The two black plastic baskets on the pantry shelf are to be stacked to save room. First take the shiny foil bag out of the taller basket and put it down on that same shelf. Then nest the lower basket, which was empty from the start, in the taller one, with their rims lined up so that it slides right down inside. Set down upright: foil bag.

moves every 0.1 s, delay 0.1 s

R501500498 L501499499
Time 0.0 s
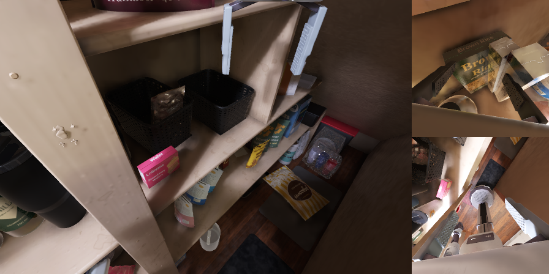C544 R521535322500600500600500499104e552473266 L406673349472554579595529514104e434642228 E501544

E509502
E532508
E566516
R502499499 E601525
E628531
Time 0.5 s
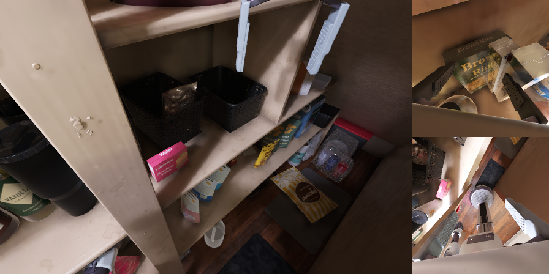C547 R535534319500600500599500485104e557472258 L425672362484554582596529500104e435641238 E510546

E642534
E641534
E625530
E595523
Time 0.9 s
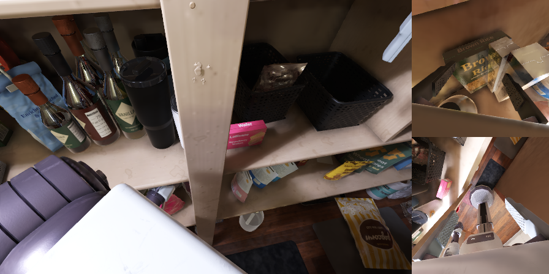C554 R579531288500600500576500434104e565469225 L509669383530554578581529449104e451638272 E542554

E558514
hold
hold
R499500498
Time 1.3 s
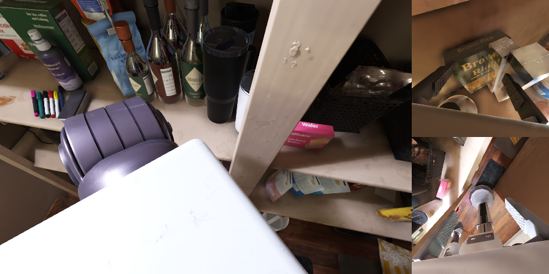C558 R591530267500600500557500418104e562467209 L547668377549554568566529430104e464637284 E557557

hold
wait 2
E497499
E479494
E449486
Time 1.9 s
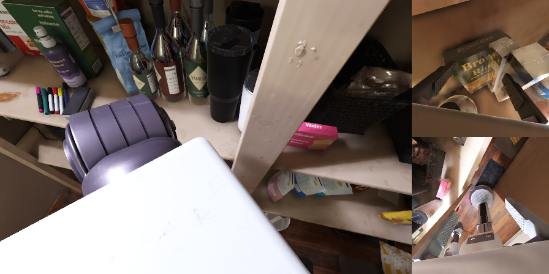C558 R591530266500600500556500417104e562467209 L548668377549554568565529430104e464637285 E557557

E415476
E388468
E378465
E388468
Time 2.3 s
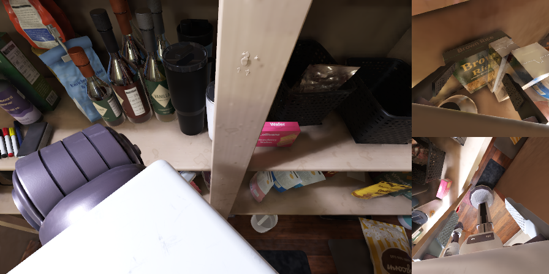C552 R574532293500600500580500440104e566469229 L497670383524554580585529455104e448639268 E538552

E416476
hold
hold
hold
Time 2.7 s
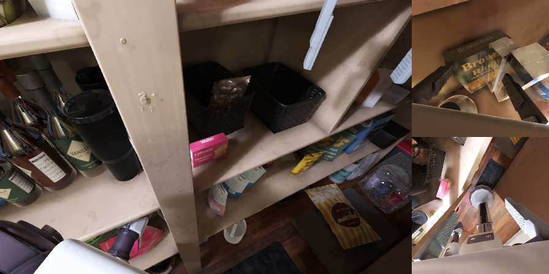C547 R549534312500600500595500470104e562472249 L447672372497554584595529485104e437641248 E519546

hold
hold
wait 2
E494499
E474496
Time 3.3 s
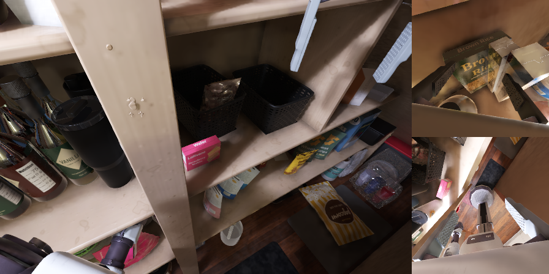C547 R546534314500600500596500472104e561472251 L442672371494554584595529488104e437641246 E517546

E450493
E435491
E443493
hold
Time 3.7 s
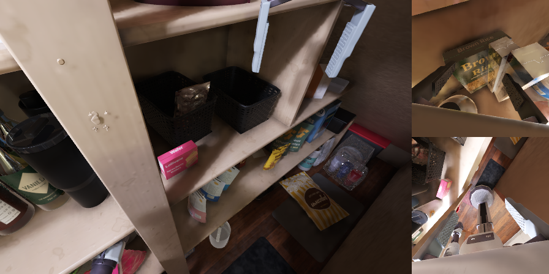C545 R527535321500600500600500494104e554472263 L413673355477554581595529508104e434642232 E505544

hold
hold
hold
hold
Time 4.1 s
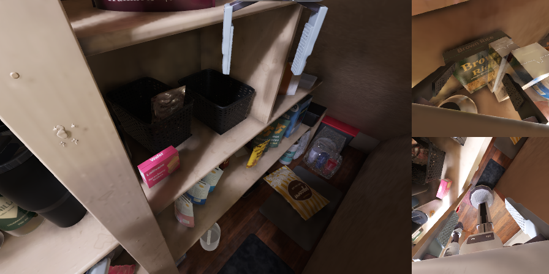C544 R521535322500600500600500499104e552473266 L406673349472554579595529514104e434642228 E501544

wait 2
R493505495501495502494 L501498499
R484511492502489504481 L501498499501500500492
R471520488504480507500 L500496499502500501500
R464527488506475509474 L500496499502500501485
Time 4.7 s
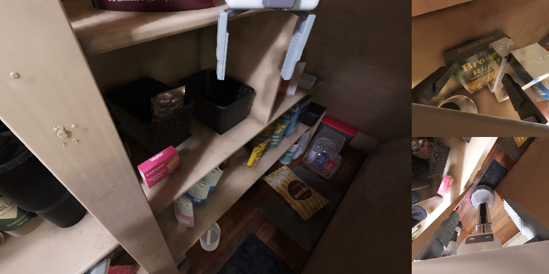C544 R515539320496600502599504512090e559474269 L406672349472553580595529514096e434642227 E501544

R459532489509472509500 L500494500502500501500
R460534492511473509478e524517522 L500493500503500501486
R461535496514475509500e519517520 L500492500504500501500
R462536500517477511479e517517520 L499492499505500502481
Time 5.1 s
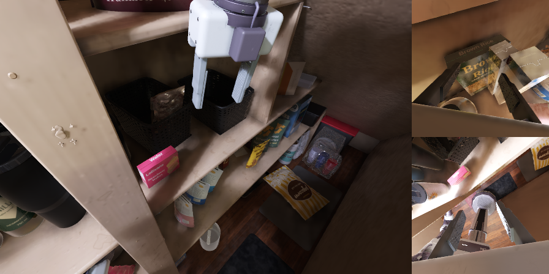C545 R500552317483598511588510547059e569480277 L405670350471550582594530515076e434642226 E501544

R465534504520479512500e515518521 L500491499505500502500
R467531508522482513478 L500491499505500502482
R470527512524485514500 L501491499504500501500
R470523517524487516493 L500491499504500501493
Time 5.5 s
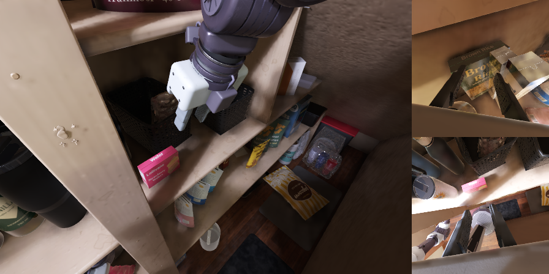C544 R486564320463588531572507569032e573487285 L405667350470545584594531517053e434642225 E501544

R468519524525489516500 L500491499504500502500
R465516531525491516500 L500491498505500502500
R461513537524493514500e485535535 L500491499504500501500
R458510541522496513500e478537535 L499492499504500501500
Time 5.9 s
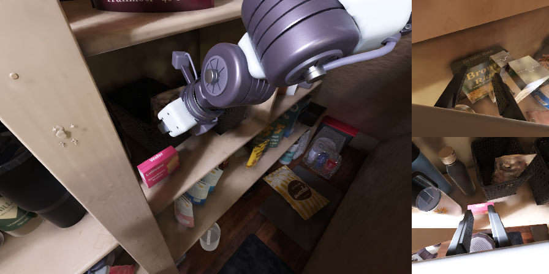C544 R473571331442565548562498578031e571499297 L404664349469539587593531519052e435642223 E501544

R455510543518499510500 L500493499503500501500
R457512540515502507500 L500495498503500501500
R465513532510503504500
R475513522506502502500 L501498498
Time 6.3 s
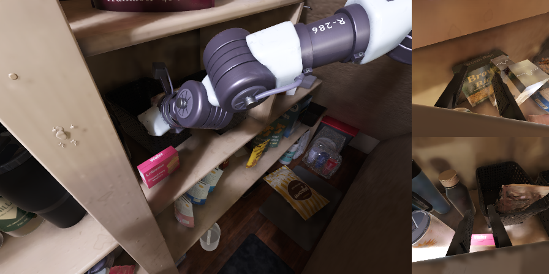C545 R458574344436549559563490577031e562508306 L404663349469536588593532520052e435642222 E501544

R488508512503501501500
hold
L502498499
hold
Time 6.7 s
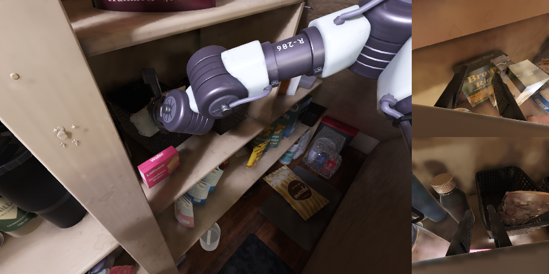C545 R453577349436546561564488576031e556515310 L405662349469536588593532520052e435642222 E501544

hold
R500500499
hold
R501499498
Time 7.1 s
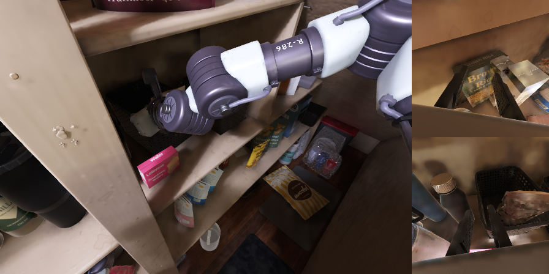C545 R453577349436546561564488576031e556515310 L405662349469536588593532520052e435642222 E501544

hold
hold
hold
hold
hold
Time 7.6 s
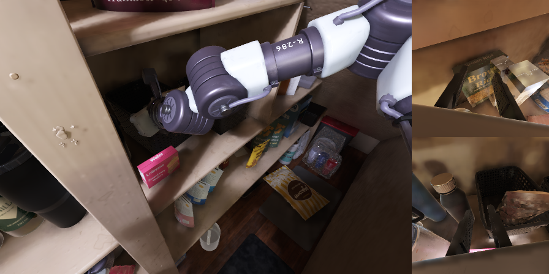C545 R453577349436546561564488576031e556515310 L405662349469536588593532520052e435642222 E501544

Re503512505
R501499498e508528512
Re510541516
Re508543515
Re505544513
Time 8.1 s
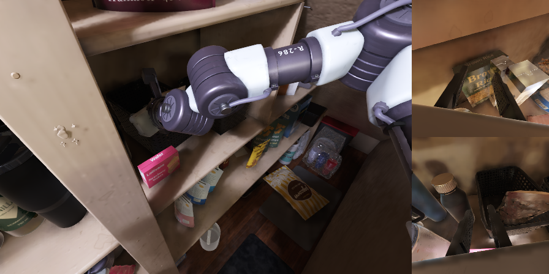C545 R453577348436547561564488576031e559527314 L405662349469536588593532520052e435642222 E501544

Re503544511
Re499547510
Re496545508
hold
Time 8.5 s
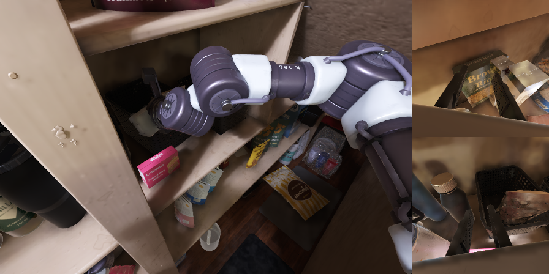C545 R453577348436547561564488576031e559543318 L405662349469536588593532520052e435642222 E501544

hold
R502499499
hold
hold
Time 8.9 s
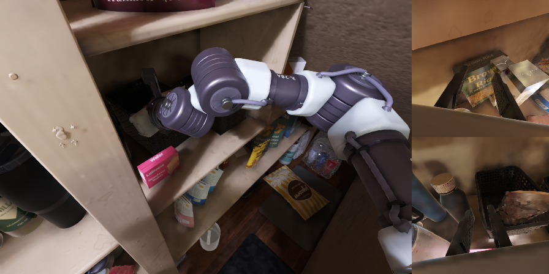C545 R453577348436546561564488576031e559546318 L405662349469536588593532520052e435642222 E501544

R501500499
R499504501
R497509503
R494516505
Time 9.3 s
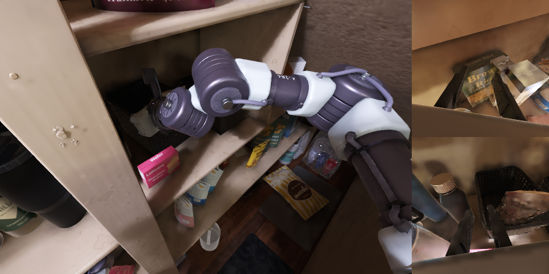C545 R452578349436546561564488576031e558548319 L405662349469536588593532520052e435642222 E501544

R492519507
R491520508
R492518507
R495514505
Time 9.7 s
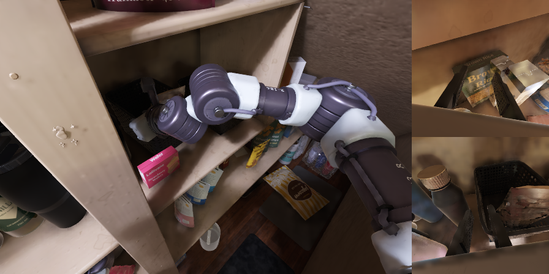C545 R449585352436547561564488576031e557555319 L405662349469536588593532520052e435642222 E501544

R497508502
R499503500
hold
hold
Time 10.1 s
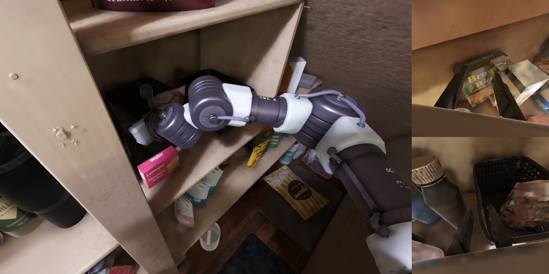C545 R447589353436546561564488576031e556557319 L405662349469536588593532520052e435642222 E501544

R502499499500499500470
hold
hold
hold
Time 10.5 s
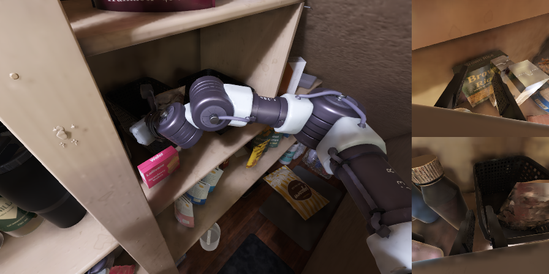C545 R448589354435547561563488577015e557557319 L405662349469536588593532520052e435642222 E501544

hold
hold
hold
hold
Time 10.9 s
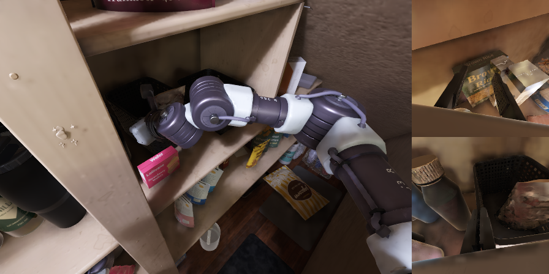C545 R448589353435547560563489577003e557558319 L405662349469536588593532520052e435642222 E501544

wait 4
R502498498
hold
hold
hold
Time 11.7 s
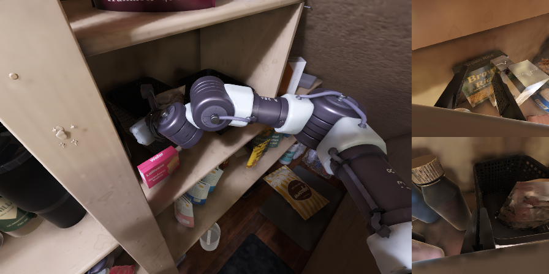C545 R448589353435547560563489577003e557558319 L405662349469536588593532520052e435642222 E501544

R503498499501501499500
R504498501
R507498504501502499500
R509498506501503500500
R512498508501505500500
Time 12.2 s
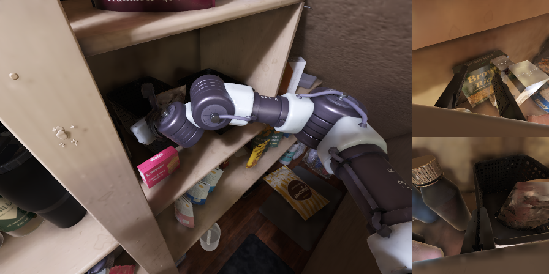C545 R449589355436547561564489576003e558557319 L405662349469536588593532520052e435642222 E501544

R512498508501505500500
R512498509501505499500
R510498507501504500500
R508499505
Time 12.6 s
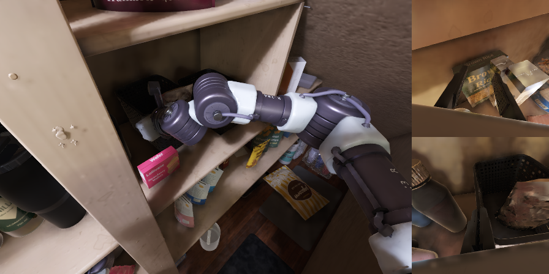C545 R453589358440547565569489571003e558557319 L405662349469536588593532520052e435642222 E501544

R506499502501502500500
hold
R502498499
hold
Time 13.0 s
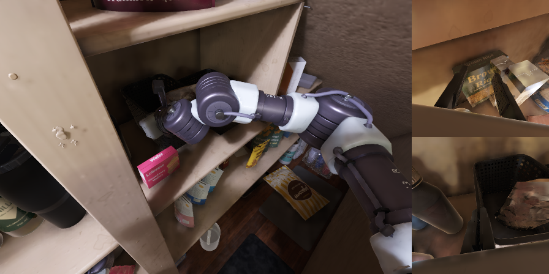C545 R454589360442547566571489570003e559557318 L405662349469536588593532520052e435642222 E501544

hold
hold
R502498499501500499516
hold
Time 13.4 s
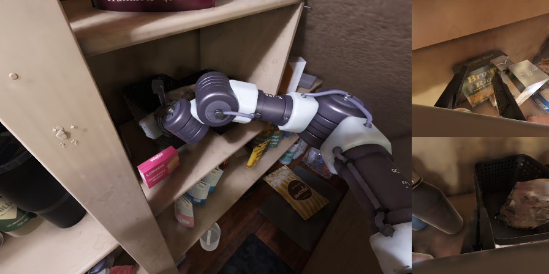C545 R454589360442547566571489570003e559557319 L405662349469536588593532520052e435642222 E501544

R502499498501500500500
R501500498
hold
hold
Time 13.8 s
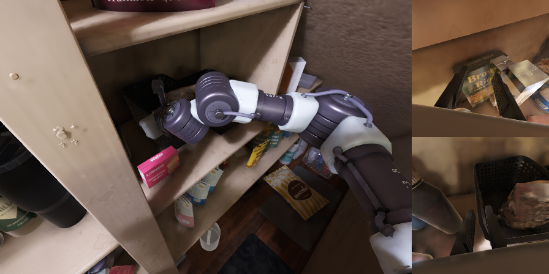C545 R454588360442546567571488570022e559557319 L405662349469536588593532520052e435642222 E501544

R503496497500500500504
R505491494
R510481490501499500513
R516471486
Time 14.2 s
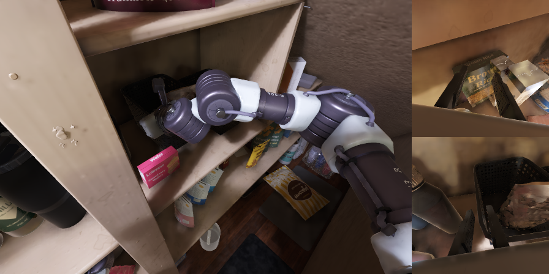C545 R456586358442546567571488570032e560555318 L405662349469536588593532520052e435642222 E501544

R521465487500496501514
R523465494499491503500
R524470504499486505513
R523476512499484508500e550514489
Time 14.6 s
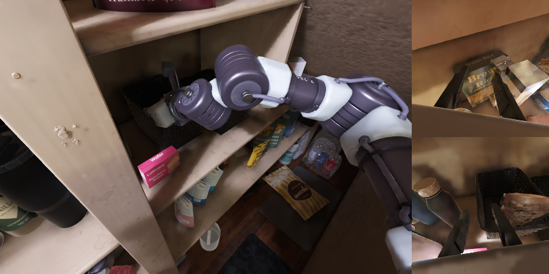C544 R464573356434545560564490577050e572551317 L405662349469536588593532520052e435642222 E501544

R522481516499483509505
R520485517500482510500
R519488517501482510500
R519490518502482511500
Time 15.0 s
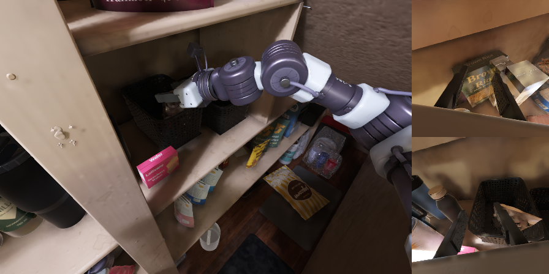C545 R471567363417536543545497589055e586558312 L404662349469536588593532520052e435642222 E501544

R519491518502482511500
R520493518502483511500
R520494517502484511500
R519495515502485511500
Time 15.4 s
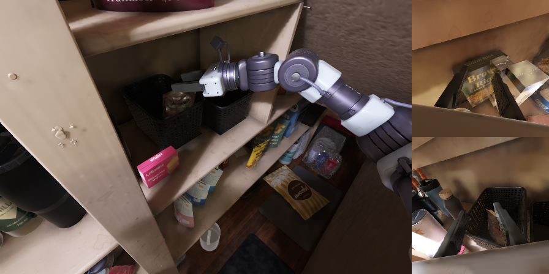C545 R478565371406523524524500597055e589563310 L404662349469536588593532520052e435642222 E501544

R516496511502487510500
R512497507502491508500
R507498503501494505500
hold
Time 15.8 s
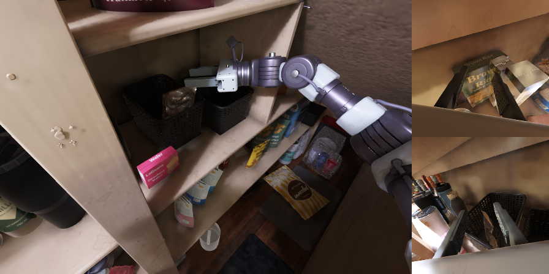C545 R483564374402513512512500599055e588564311 L404662349469536588593532520052e435642222 E501544

R501498498
hold
hold
R494505499
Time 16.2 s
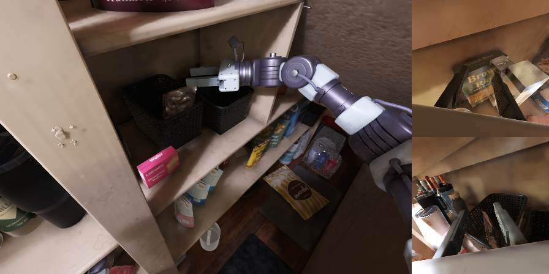C545 R483564375401512510510500599055e587564311 L404662349469536588593532520052e435642222 E501544

R486512500
R475521501
R469525502
R467527502
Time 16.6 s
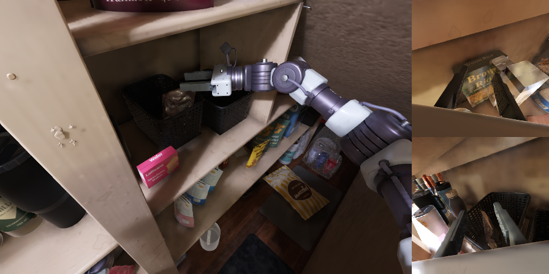C545 R477569375401512510510500600055e583566312 L404662349469536588593532520052e435642222 E501544

R471524501
R479517500
R487511499
R495505500
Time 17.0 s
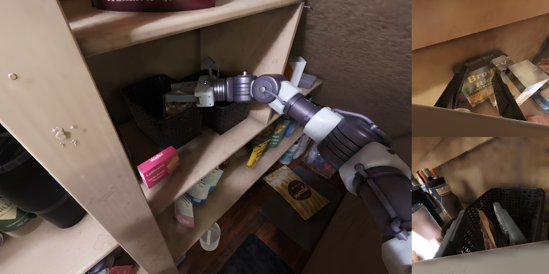C545 R466578376401512510510500599055e574572314 L404662349469536588593532520052e435642222 E501544

hold
hold
R501499498501500500460
R501499498501500500460
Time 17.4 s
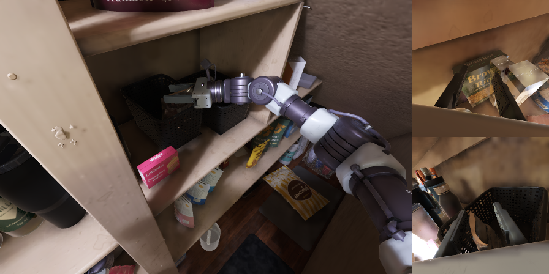C545 R465578376401512510510500599053e573572315 L404662349469536588593532520052e435642222 E501544

R501499498500500500460
R501499499500500500460
R501499499500500500464
hold
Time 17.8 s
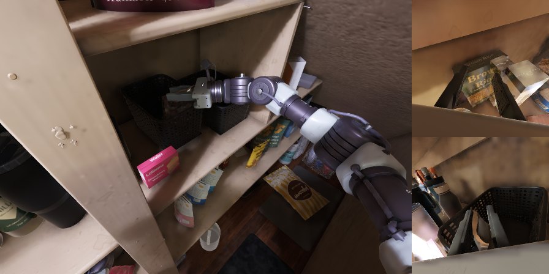C545 R465579376401512510510500599019e573572315 L404662349469536588593532520052e435642222 E501544

hold
hold
hold
hold
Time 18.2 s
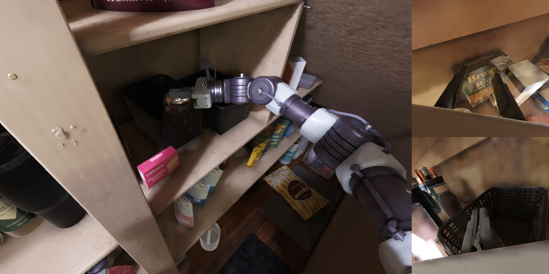C545 R465579376401512510510500599002e573572315 L404662349469536588593532520052e435642222 E501544

hold
hold
R502495498
R502490498
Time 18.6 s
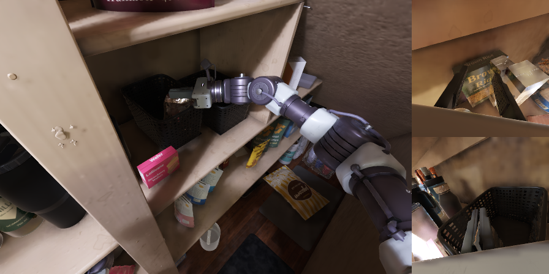C545 R465578376401512510510500599002e573572314 L404662349469536588593532520052e435642222 E501544

R502481498
R502473498500500501500
R503463498500500503500
R503456498501500505500
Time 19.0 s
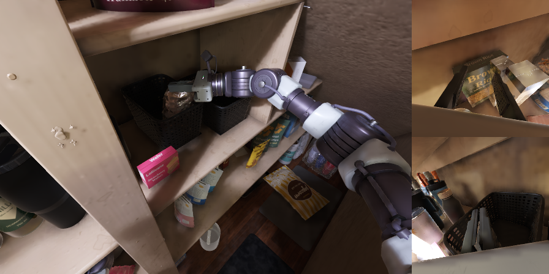C545 R466570376401511510510500599002e574568315 L404662349469536588593532520052e435642222 E501544

R502449498501500507500
R500447498501500509500e499485503
R499446498501500510500e497487502
R498446498502500511500
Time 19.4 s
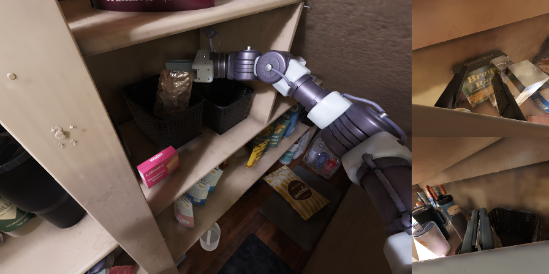C545 R466553376401502510510500599002e574564316 L404662349469536588593532520052e435642222 E501544

R495451497502502511500
R491459496502505510500
R484469494501509507500
R478477493501513505500
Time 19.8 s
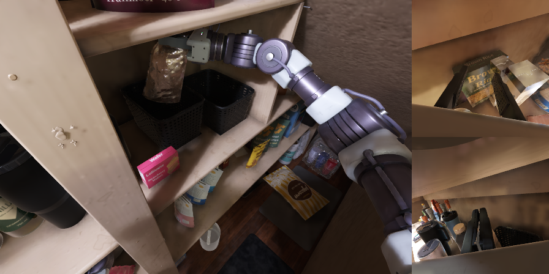C545 R462535375402489516516500599002e572563316 L404662349469536588593532520052e435642222 E501544

R472487492501517503500
R468495491500519502500
R466498490500520501500
R466499490500521500500e472508503
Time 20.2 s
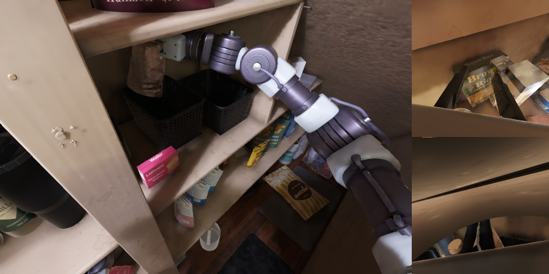C545 R452532373407486535535500594002e568567316 L404662349469536588593532520052e435642222 E501544

R468499490500521500500e467505503
R469501490500520500500e464505502
R474506491499518499500e463504501
R478513492499515498500
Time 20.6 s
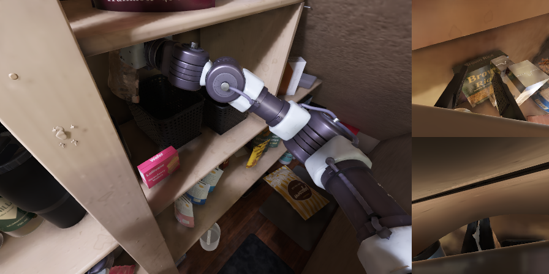C545 R439532369419486558558500581002e556569317 L405662349469536588593532520052e435642222 E501544

R485521494497512497500
R491528496496508496500
R497535497495504496500
R500541498495502495500
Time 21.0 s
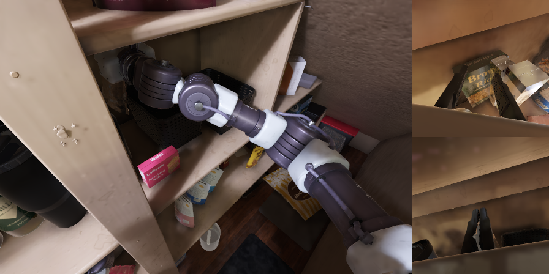C545 R433540368428492569569500572002e547572317 L405662349469536588593532520052e436642222 E501544

R501544499495500494500e503513497
R501543499495500494500
R502541500495500494500
R502539499495500495500
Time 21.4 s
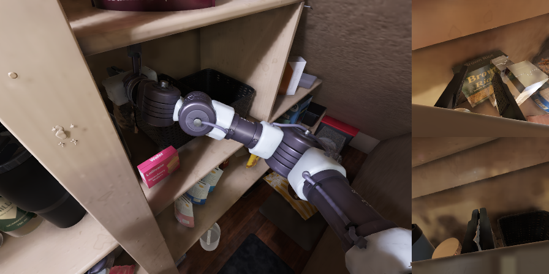C545 R433559368428503570570500572002e547579315 L405662349469536588593532520052e435642222 E501544

R504536501495500495500
R504533501496500496500e503510497
R505529501496500497500e504508497
R504525500497500498500e503508497
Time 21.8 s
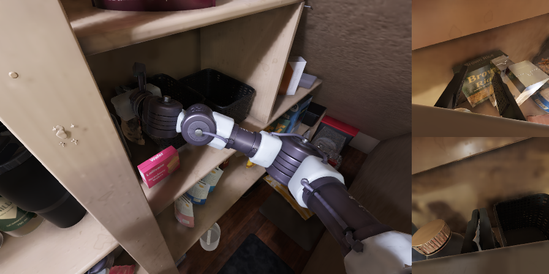C545 R434572369429511569570500572002e548584314 L405662349469536588593532520052e435642222 E501544

R503518500e502507497
R502514499499500499500
R501508499
R501505499
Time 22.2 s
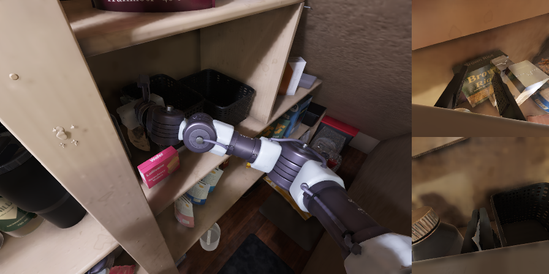C545 R434579369429514569570500571002e549586313 L405662349469536588593532520052e435642222 E501544

hold
hold
hold
hold
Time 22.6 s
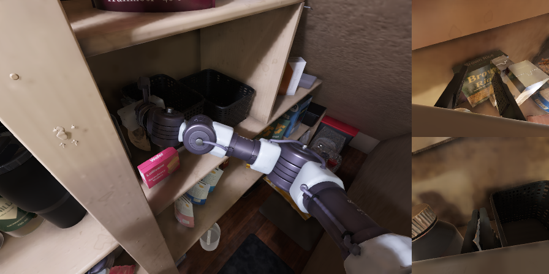C545 R434580369429514569570500571002e549587313 L405662349469536588593532520052e435642222 E501544

hold
hold
hold
R501499498500500500528
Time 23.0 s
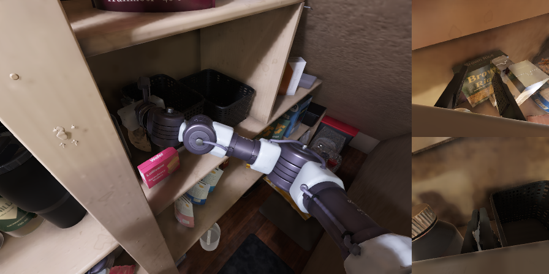C545 R434580369429514569570500571002e549587313 L405662349469536588593532520052e435642222 E501544

hold
hold
hold
hold
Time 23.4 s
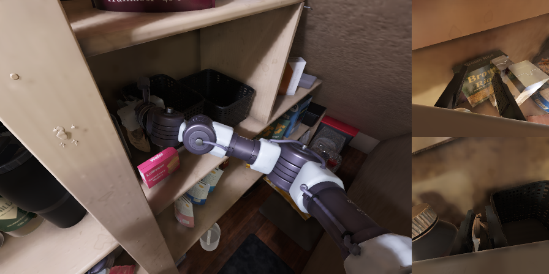C545 R434579369429514569570500571032e549587313 L405662349469536588593532520052e435642222 E501544

hold
R502494498
R504484497
R505474496
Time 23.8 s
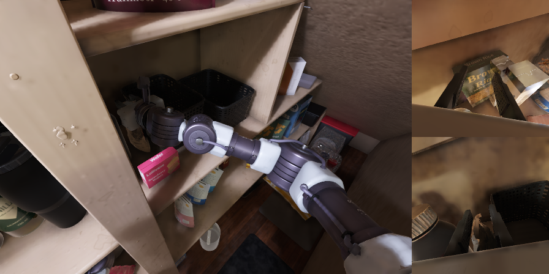C545 R435578369429514569570500572034e549586313 L405662349469536588593532520052e435642222 E501544

R505469495
R504472495e499486505
R503483496e500489504
Re501495502
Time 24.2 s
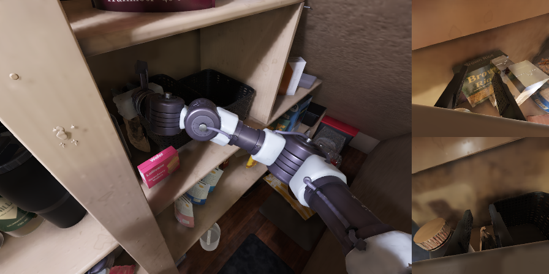C545 R436568368429514569570500572034e549581315 L405662349469536588593532520052e435642222 E501544

hold
hold
hold
hold
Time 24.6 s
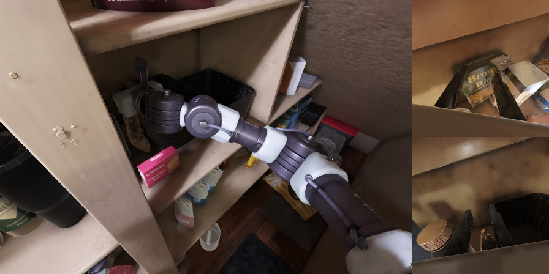C545 R436568368429514569570500572034e549581315 L405662349469536588593532520052e435642222 E501544

hold
hold
hold
hold
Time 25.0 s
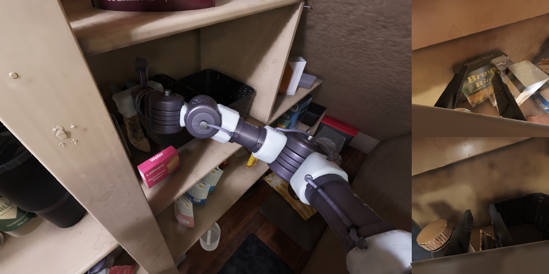C545 R436568368429514569570500572034e549581315 L405662349469536588593532520052e435642222 E501544

hold
hold
hold
hold
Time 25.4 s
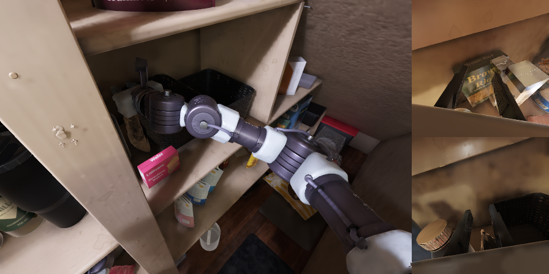C545 R436568368429514569570500572034e549581315 L405662349469536588593532520052e435642222 E501544

hold
hold
R507497493
R514496486500500500496
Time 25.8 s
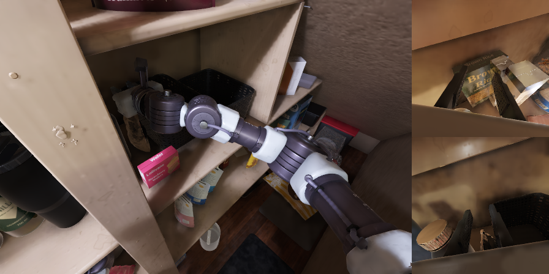C545 R436568367429514569570500572034e550581315 L405662349469536588593532520052e435642222 E501544

R525493475
R534491467500500500492
R543491465500502499500e530501498
R549494470499504497495e528493499
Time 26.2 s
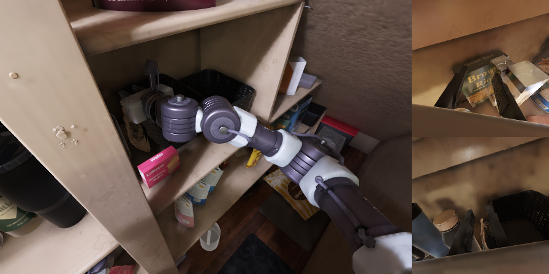C545 R446565358429514569570500571026e556583314 L405662349469536588593532520052e435642222 E501544

R552501489498507494500e525485501
R553507508496508492500e524479502
R553513523495507490500e528478501
R553516529493504489500e533480498
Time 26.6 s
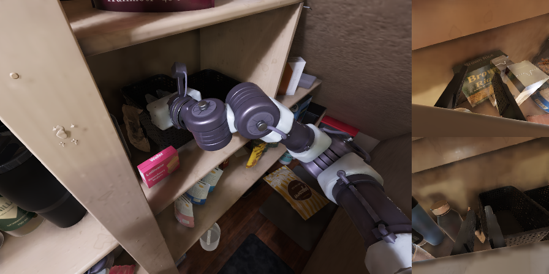C544 R464567356437521574576497565021e566579315 L404662349469536588593532520052e435642222 E501544

R552518530493502490500e538487494
R552517528493500491497e538492490
R551518526494499491500e537497488
R551518526495498491500e533499487
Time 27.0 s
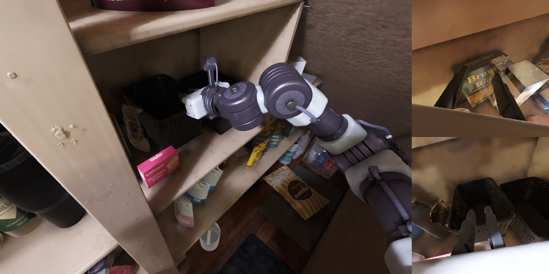C545 R486574369442537573576492565018e583574311 L404662349469536588593532520052e435642222 E501544

R548519526496497492500e531501486
R544518523497497494500e527501486
R534512517498498496500
R523509510498498497500
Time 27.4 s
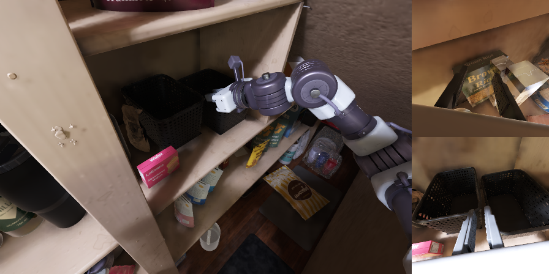C545 R502581378443545569572488568018e594574306 L404662349469536588593532520052e435642222 E501544

R511503504
hold
hold
hold
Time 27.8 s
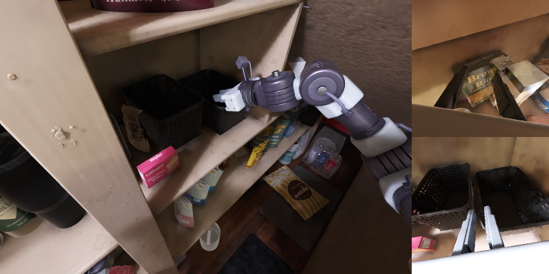C545 R505582380443547567571488569018e595573306 L404662349469536588593532520052e435642222 E501544

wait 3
R500500498
hold
hold
R500499499
hold
hold
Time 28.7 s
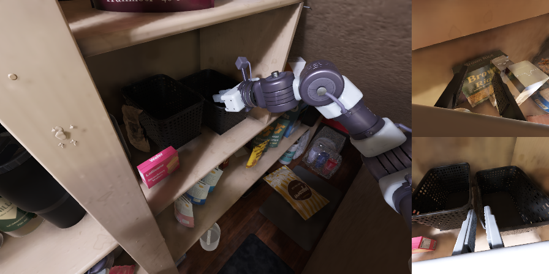C545 R505583380443547567571488569018e595574306 L404662349469536588593532520052e435642222 E501544

R498504501
R496509503
R494516506500501500500
R492518508
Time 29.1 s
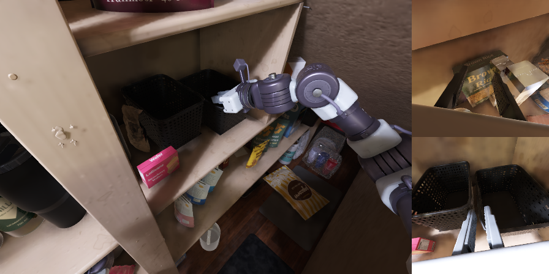C545 R503586381443547568572488569018e594576306 L404662349469536588593532520052e435642222 E501544

R491520508
R492518507
R495514505
R497509503
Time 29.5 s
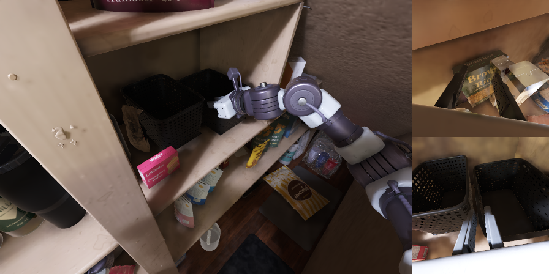C545 R500593384444547568572488568018e591581306 L404662349469536588593532520052e435642222 E501544

hold
hold
hold
R500499499500501500482
hold
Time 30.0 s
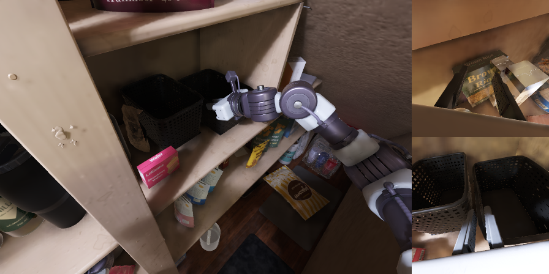C545 R500594385444547568572488568018e590581306 L404662349469536588593532520052e435642222 E501544

hold
hold
hold
hold
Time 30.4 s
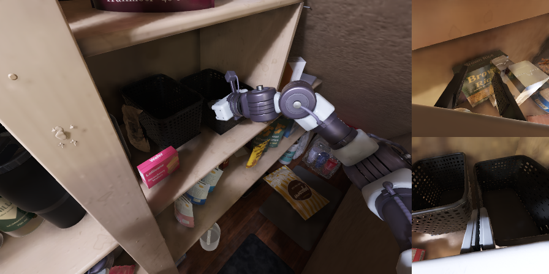C545 R499594385444547568573488568003e590581306 L404662349469536588593532520052e435642222 E501544

hold
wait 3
R501495498501500500500
R502490498502500501500
R502481497
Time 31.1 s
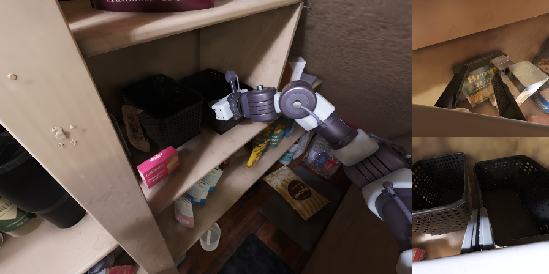C545 R500594385444547568573488568002e590581306 L404662349469536588593532520052e435642222 E501544

R502474496503500502500
R501464495504500502500
R499460495505500502500
R497456496506500501500
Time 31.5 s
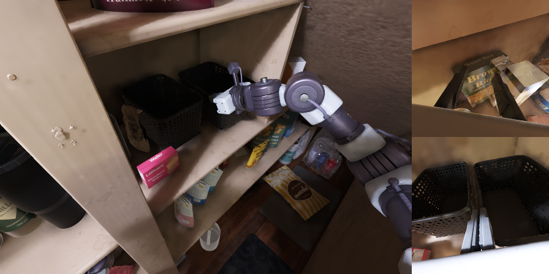C545 R500584384443543570573488567002e591576307 L404662349469536588593532520052e435642222 E501544

R495457494506500501500
R493456493506501501500
R492456492506501501500
R488457489506501501500
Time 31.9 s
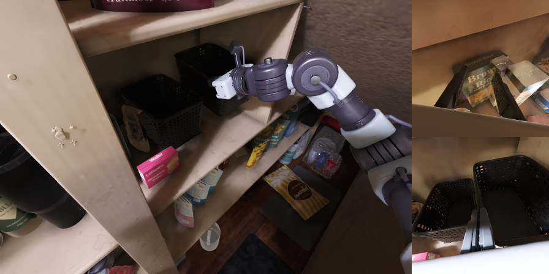C545 R498567382443538573574485566002e588568310 L404662349469536588593532520052e435642222 E501544

R485461487505500501500e489477508
R480464484505500502500e487478508
R477469481505500502500e486480508
R471476477504499503500
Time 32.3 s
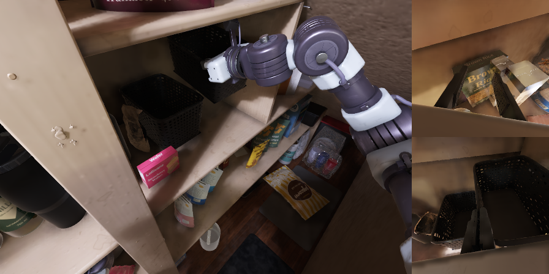C545 R492553378443533575575482564002e583558313 L404662349469536588593532520052e435642222 E501544

R468483476503499503500
R466490475502499503500
R465494475502499503500
R465498475502498504500
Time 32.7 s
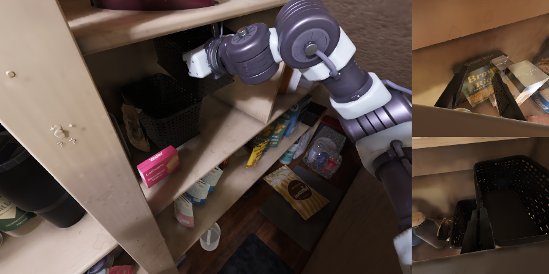C545 R480547369441528576575483564002e574554316 L404662349469536588593532520052e435642222 E501544

R465500475
R468502476501498503500
R471502478501499503500e478493505
R477502481501499503500e487489502
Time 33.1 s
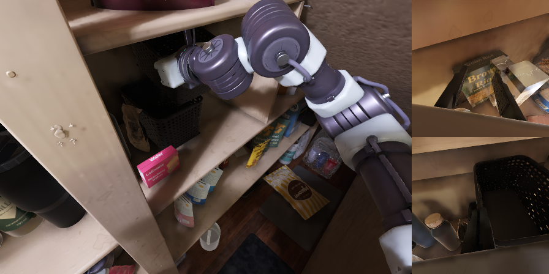C545 R467548360439525575574486565002e564552318 L404662349469536588593532520052e435642222 E501544

R482501484501499502500e489488502
R489501488
R493500492
R497499496
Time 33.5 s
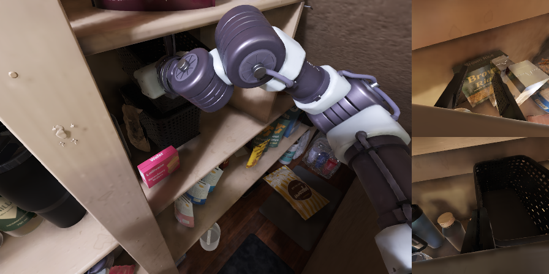C545 R460549355438524574574488566002e560549318 L405662349469536588593532520052e435642222 E501544

R499499497501500501500
hold
hold
R502498498
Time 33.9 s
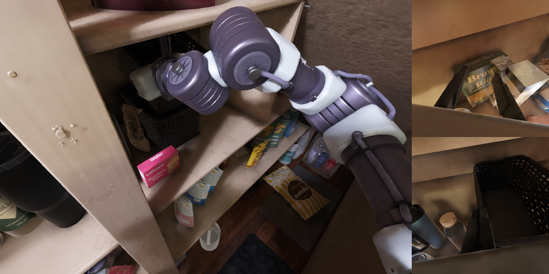C545 R459549355437524574574488566002e559549318 L405662349469536588593532520052e435642222 E501544

R502498498
hold
R503497498
hold
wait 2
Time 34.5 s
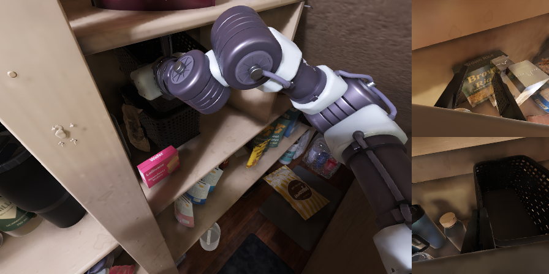C545 R459549355437524574574488566002e560549318 L405662349469536588593532520052e435642222 E501544

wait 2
R501501498
R500504499500500499500
R498509500
R496513501499500498500
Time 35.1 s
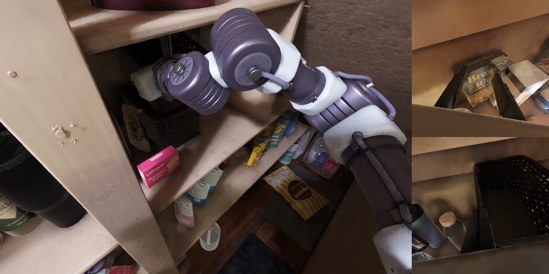C545 R459550355438525574574488566002e559550319 L404662349469536588593532520052e435642222 E501544

R495519502498500498500
R494522502497499497500
R494524503496499496500
R495524503496500495500
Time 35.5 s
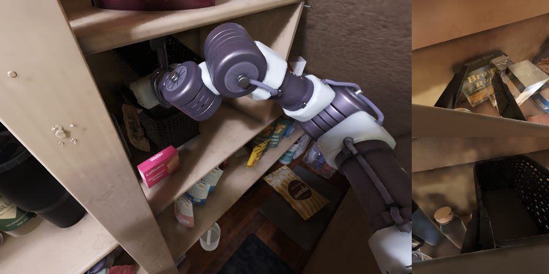C545 R456559357438531572573488567002e557555319 L405662349469536588593532520052e435642222 E501544

R496523503496500495500
R497524503496500496500
R497523502496500496500
R499523502497500496500
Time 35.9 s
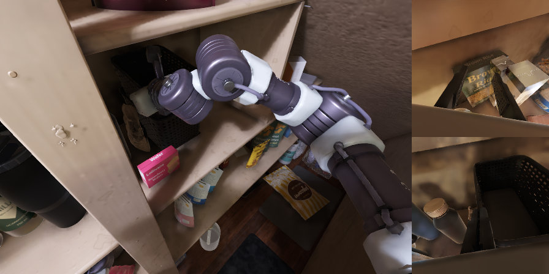C545 R454569359440539570572488568002e555558319 L405662349469536588593532520052e435642222 E501544

R499521501498500497500
R499520501498500497500
R499518500498500498500e498505499
R500514500498500498500e498502500 Le500499501
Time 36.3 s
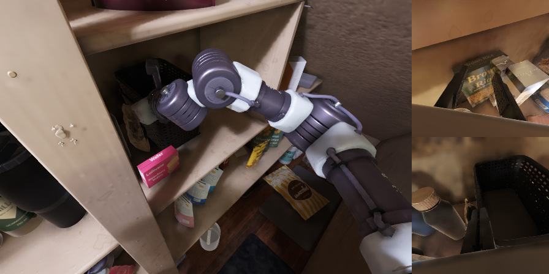C545 R453577359442544568572488569002e553561318 L405662349469536588593532520052e435642222 E501544

R501510500
R501505499500500499500
hold
hold
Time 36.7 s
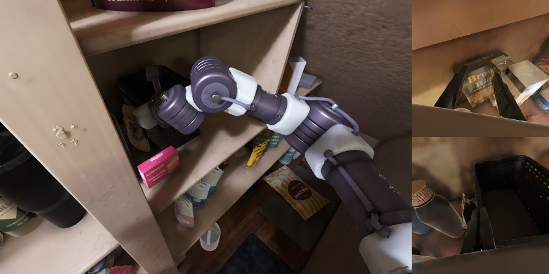C545 R453581360443546568571488569002e553562318 L405662349469536588593532520052e435642222 E501544

hold
hold
R501499499500500500510
R501499499500500500508
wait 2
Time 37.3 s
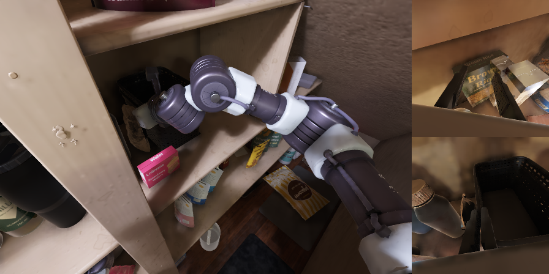C545 R453581360443546568571488569014e553562318 L405662349469536588593532520052e435642222 E501544

R502499498
R503497496
R506495494
R508491490
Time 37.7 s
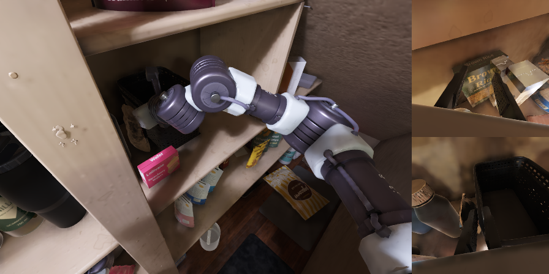C545 R453580360443546568571488569014e554561318 L405662349469536588593532520052e435642222 E501544

R512488486
R515484483e508478500
R519484482501500501509e517468501
R525485483502500501500e525465498
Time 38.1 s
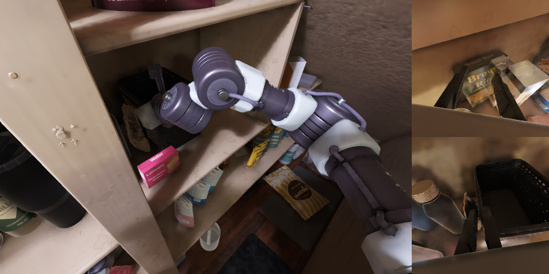C545 R457576355443546568571488569014e557554319 L405662349469536588593532520052e435642222 E501544

R533488484502500502522e536473494
R541489486504499504500e546488493
R544492487505499505518
R543493489505499505500
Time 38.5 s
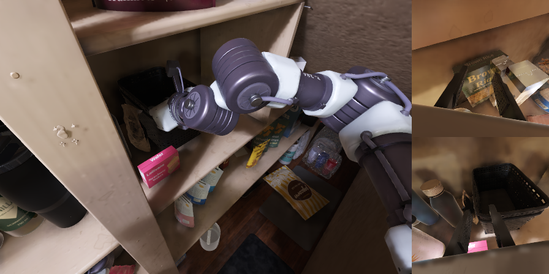C545 R468572350441542569572488569038e568547317 L405662349469536588593532520052e435642222 E501544

R536494491504499504510
R525496493503499503500
R514497495
hold
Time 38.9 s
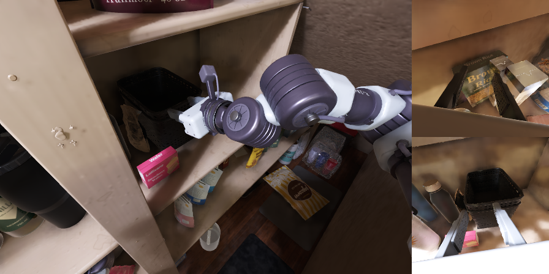C545 R482570347438534570571488569052e585553313 L404662349469536588593532520052e434642222 E501544

hold
hold
hold
hold
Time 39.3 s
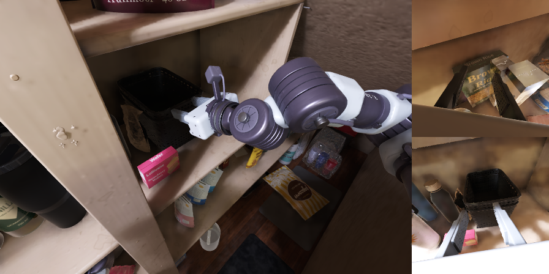C545 R483570347438534570571488569052e586552313 L404663349469536588593532520052e435642222 E501544

hold
hold
R500500499
hold
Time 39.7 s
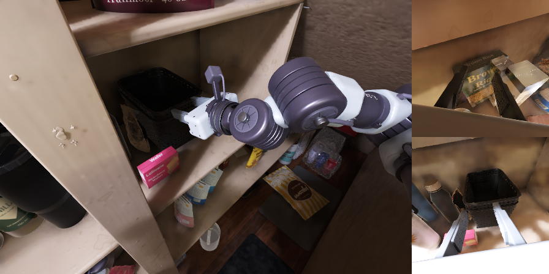C545 R483570347438534570571488569052e586553313 L404663349469536588593532520052e435642222 E501544

hold
hold
hold
hold
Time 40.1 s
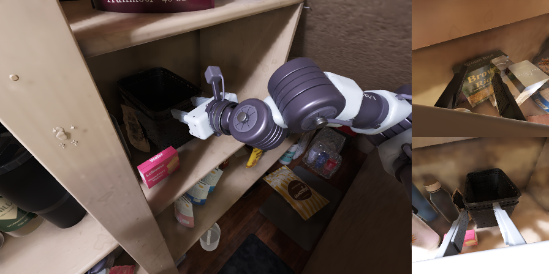C545 R483570347438534570571488569052e586553313 L404663349469536588593532520052e435642222 E501544

hold
hold
hold
hold
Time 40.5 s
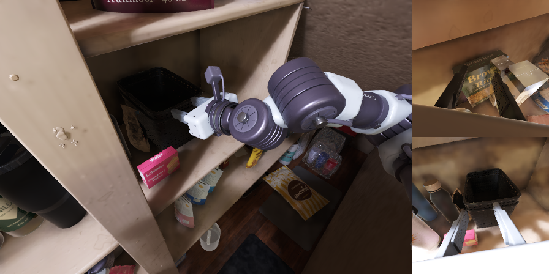C545 R483570347438534570571488569052e586553313 L404663349469536588593532520052e435642222 E501544

hold
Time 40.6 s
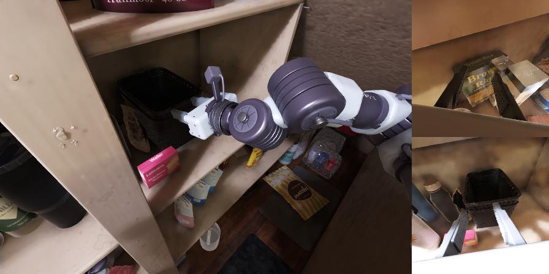C545 R483570347438534570571488569052e586553313 L404663349469536588593532520052e435642222 E501544

hold
hold
R501499498
done
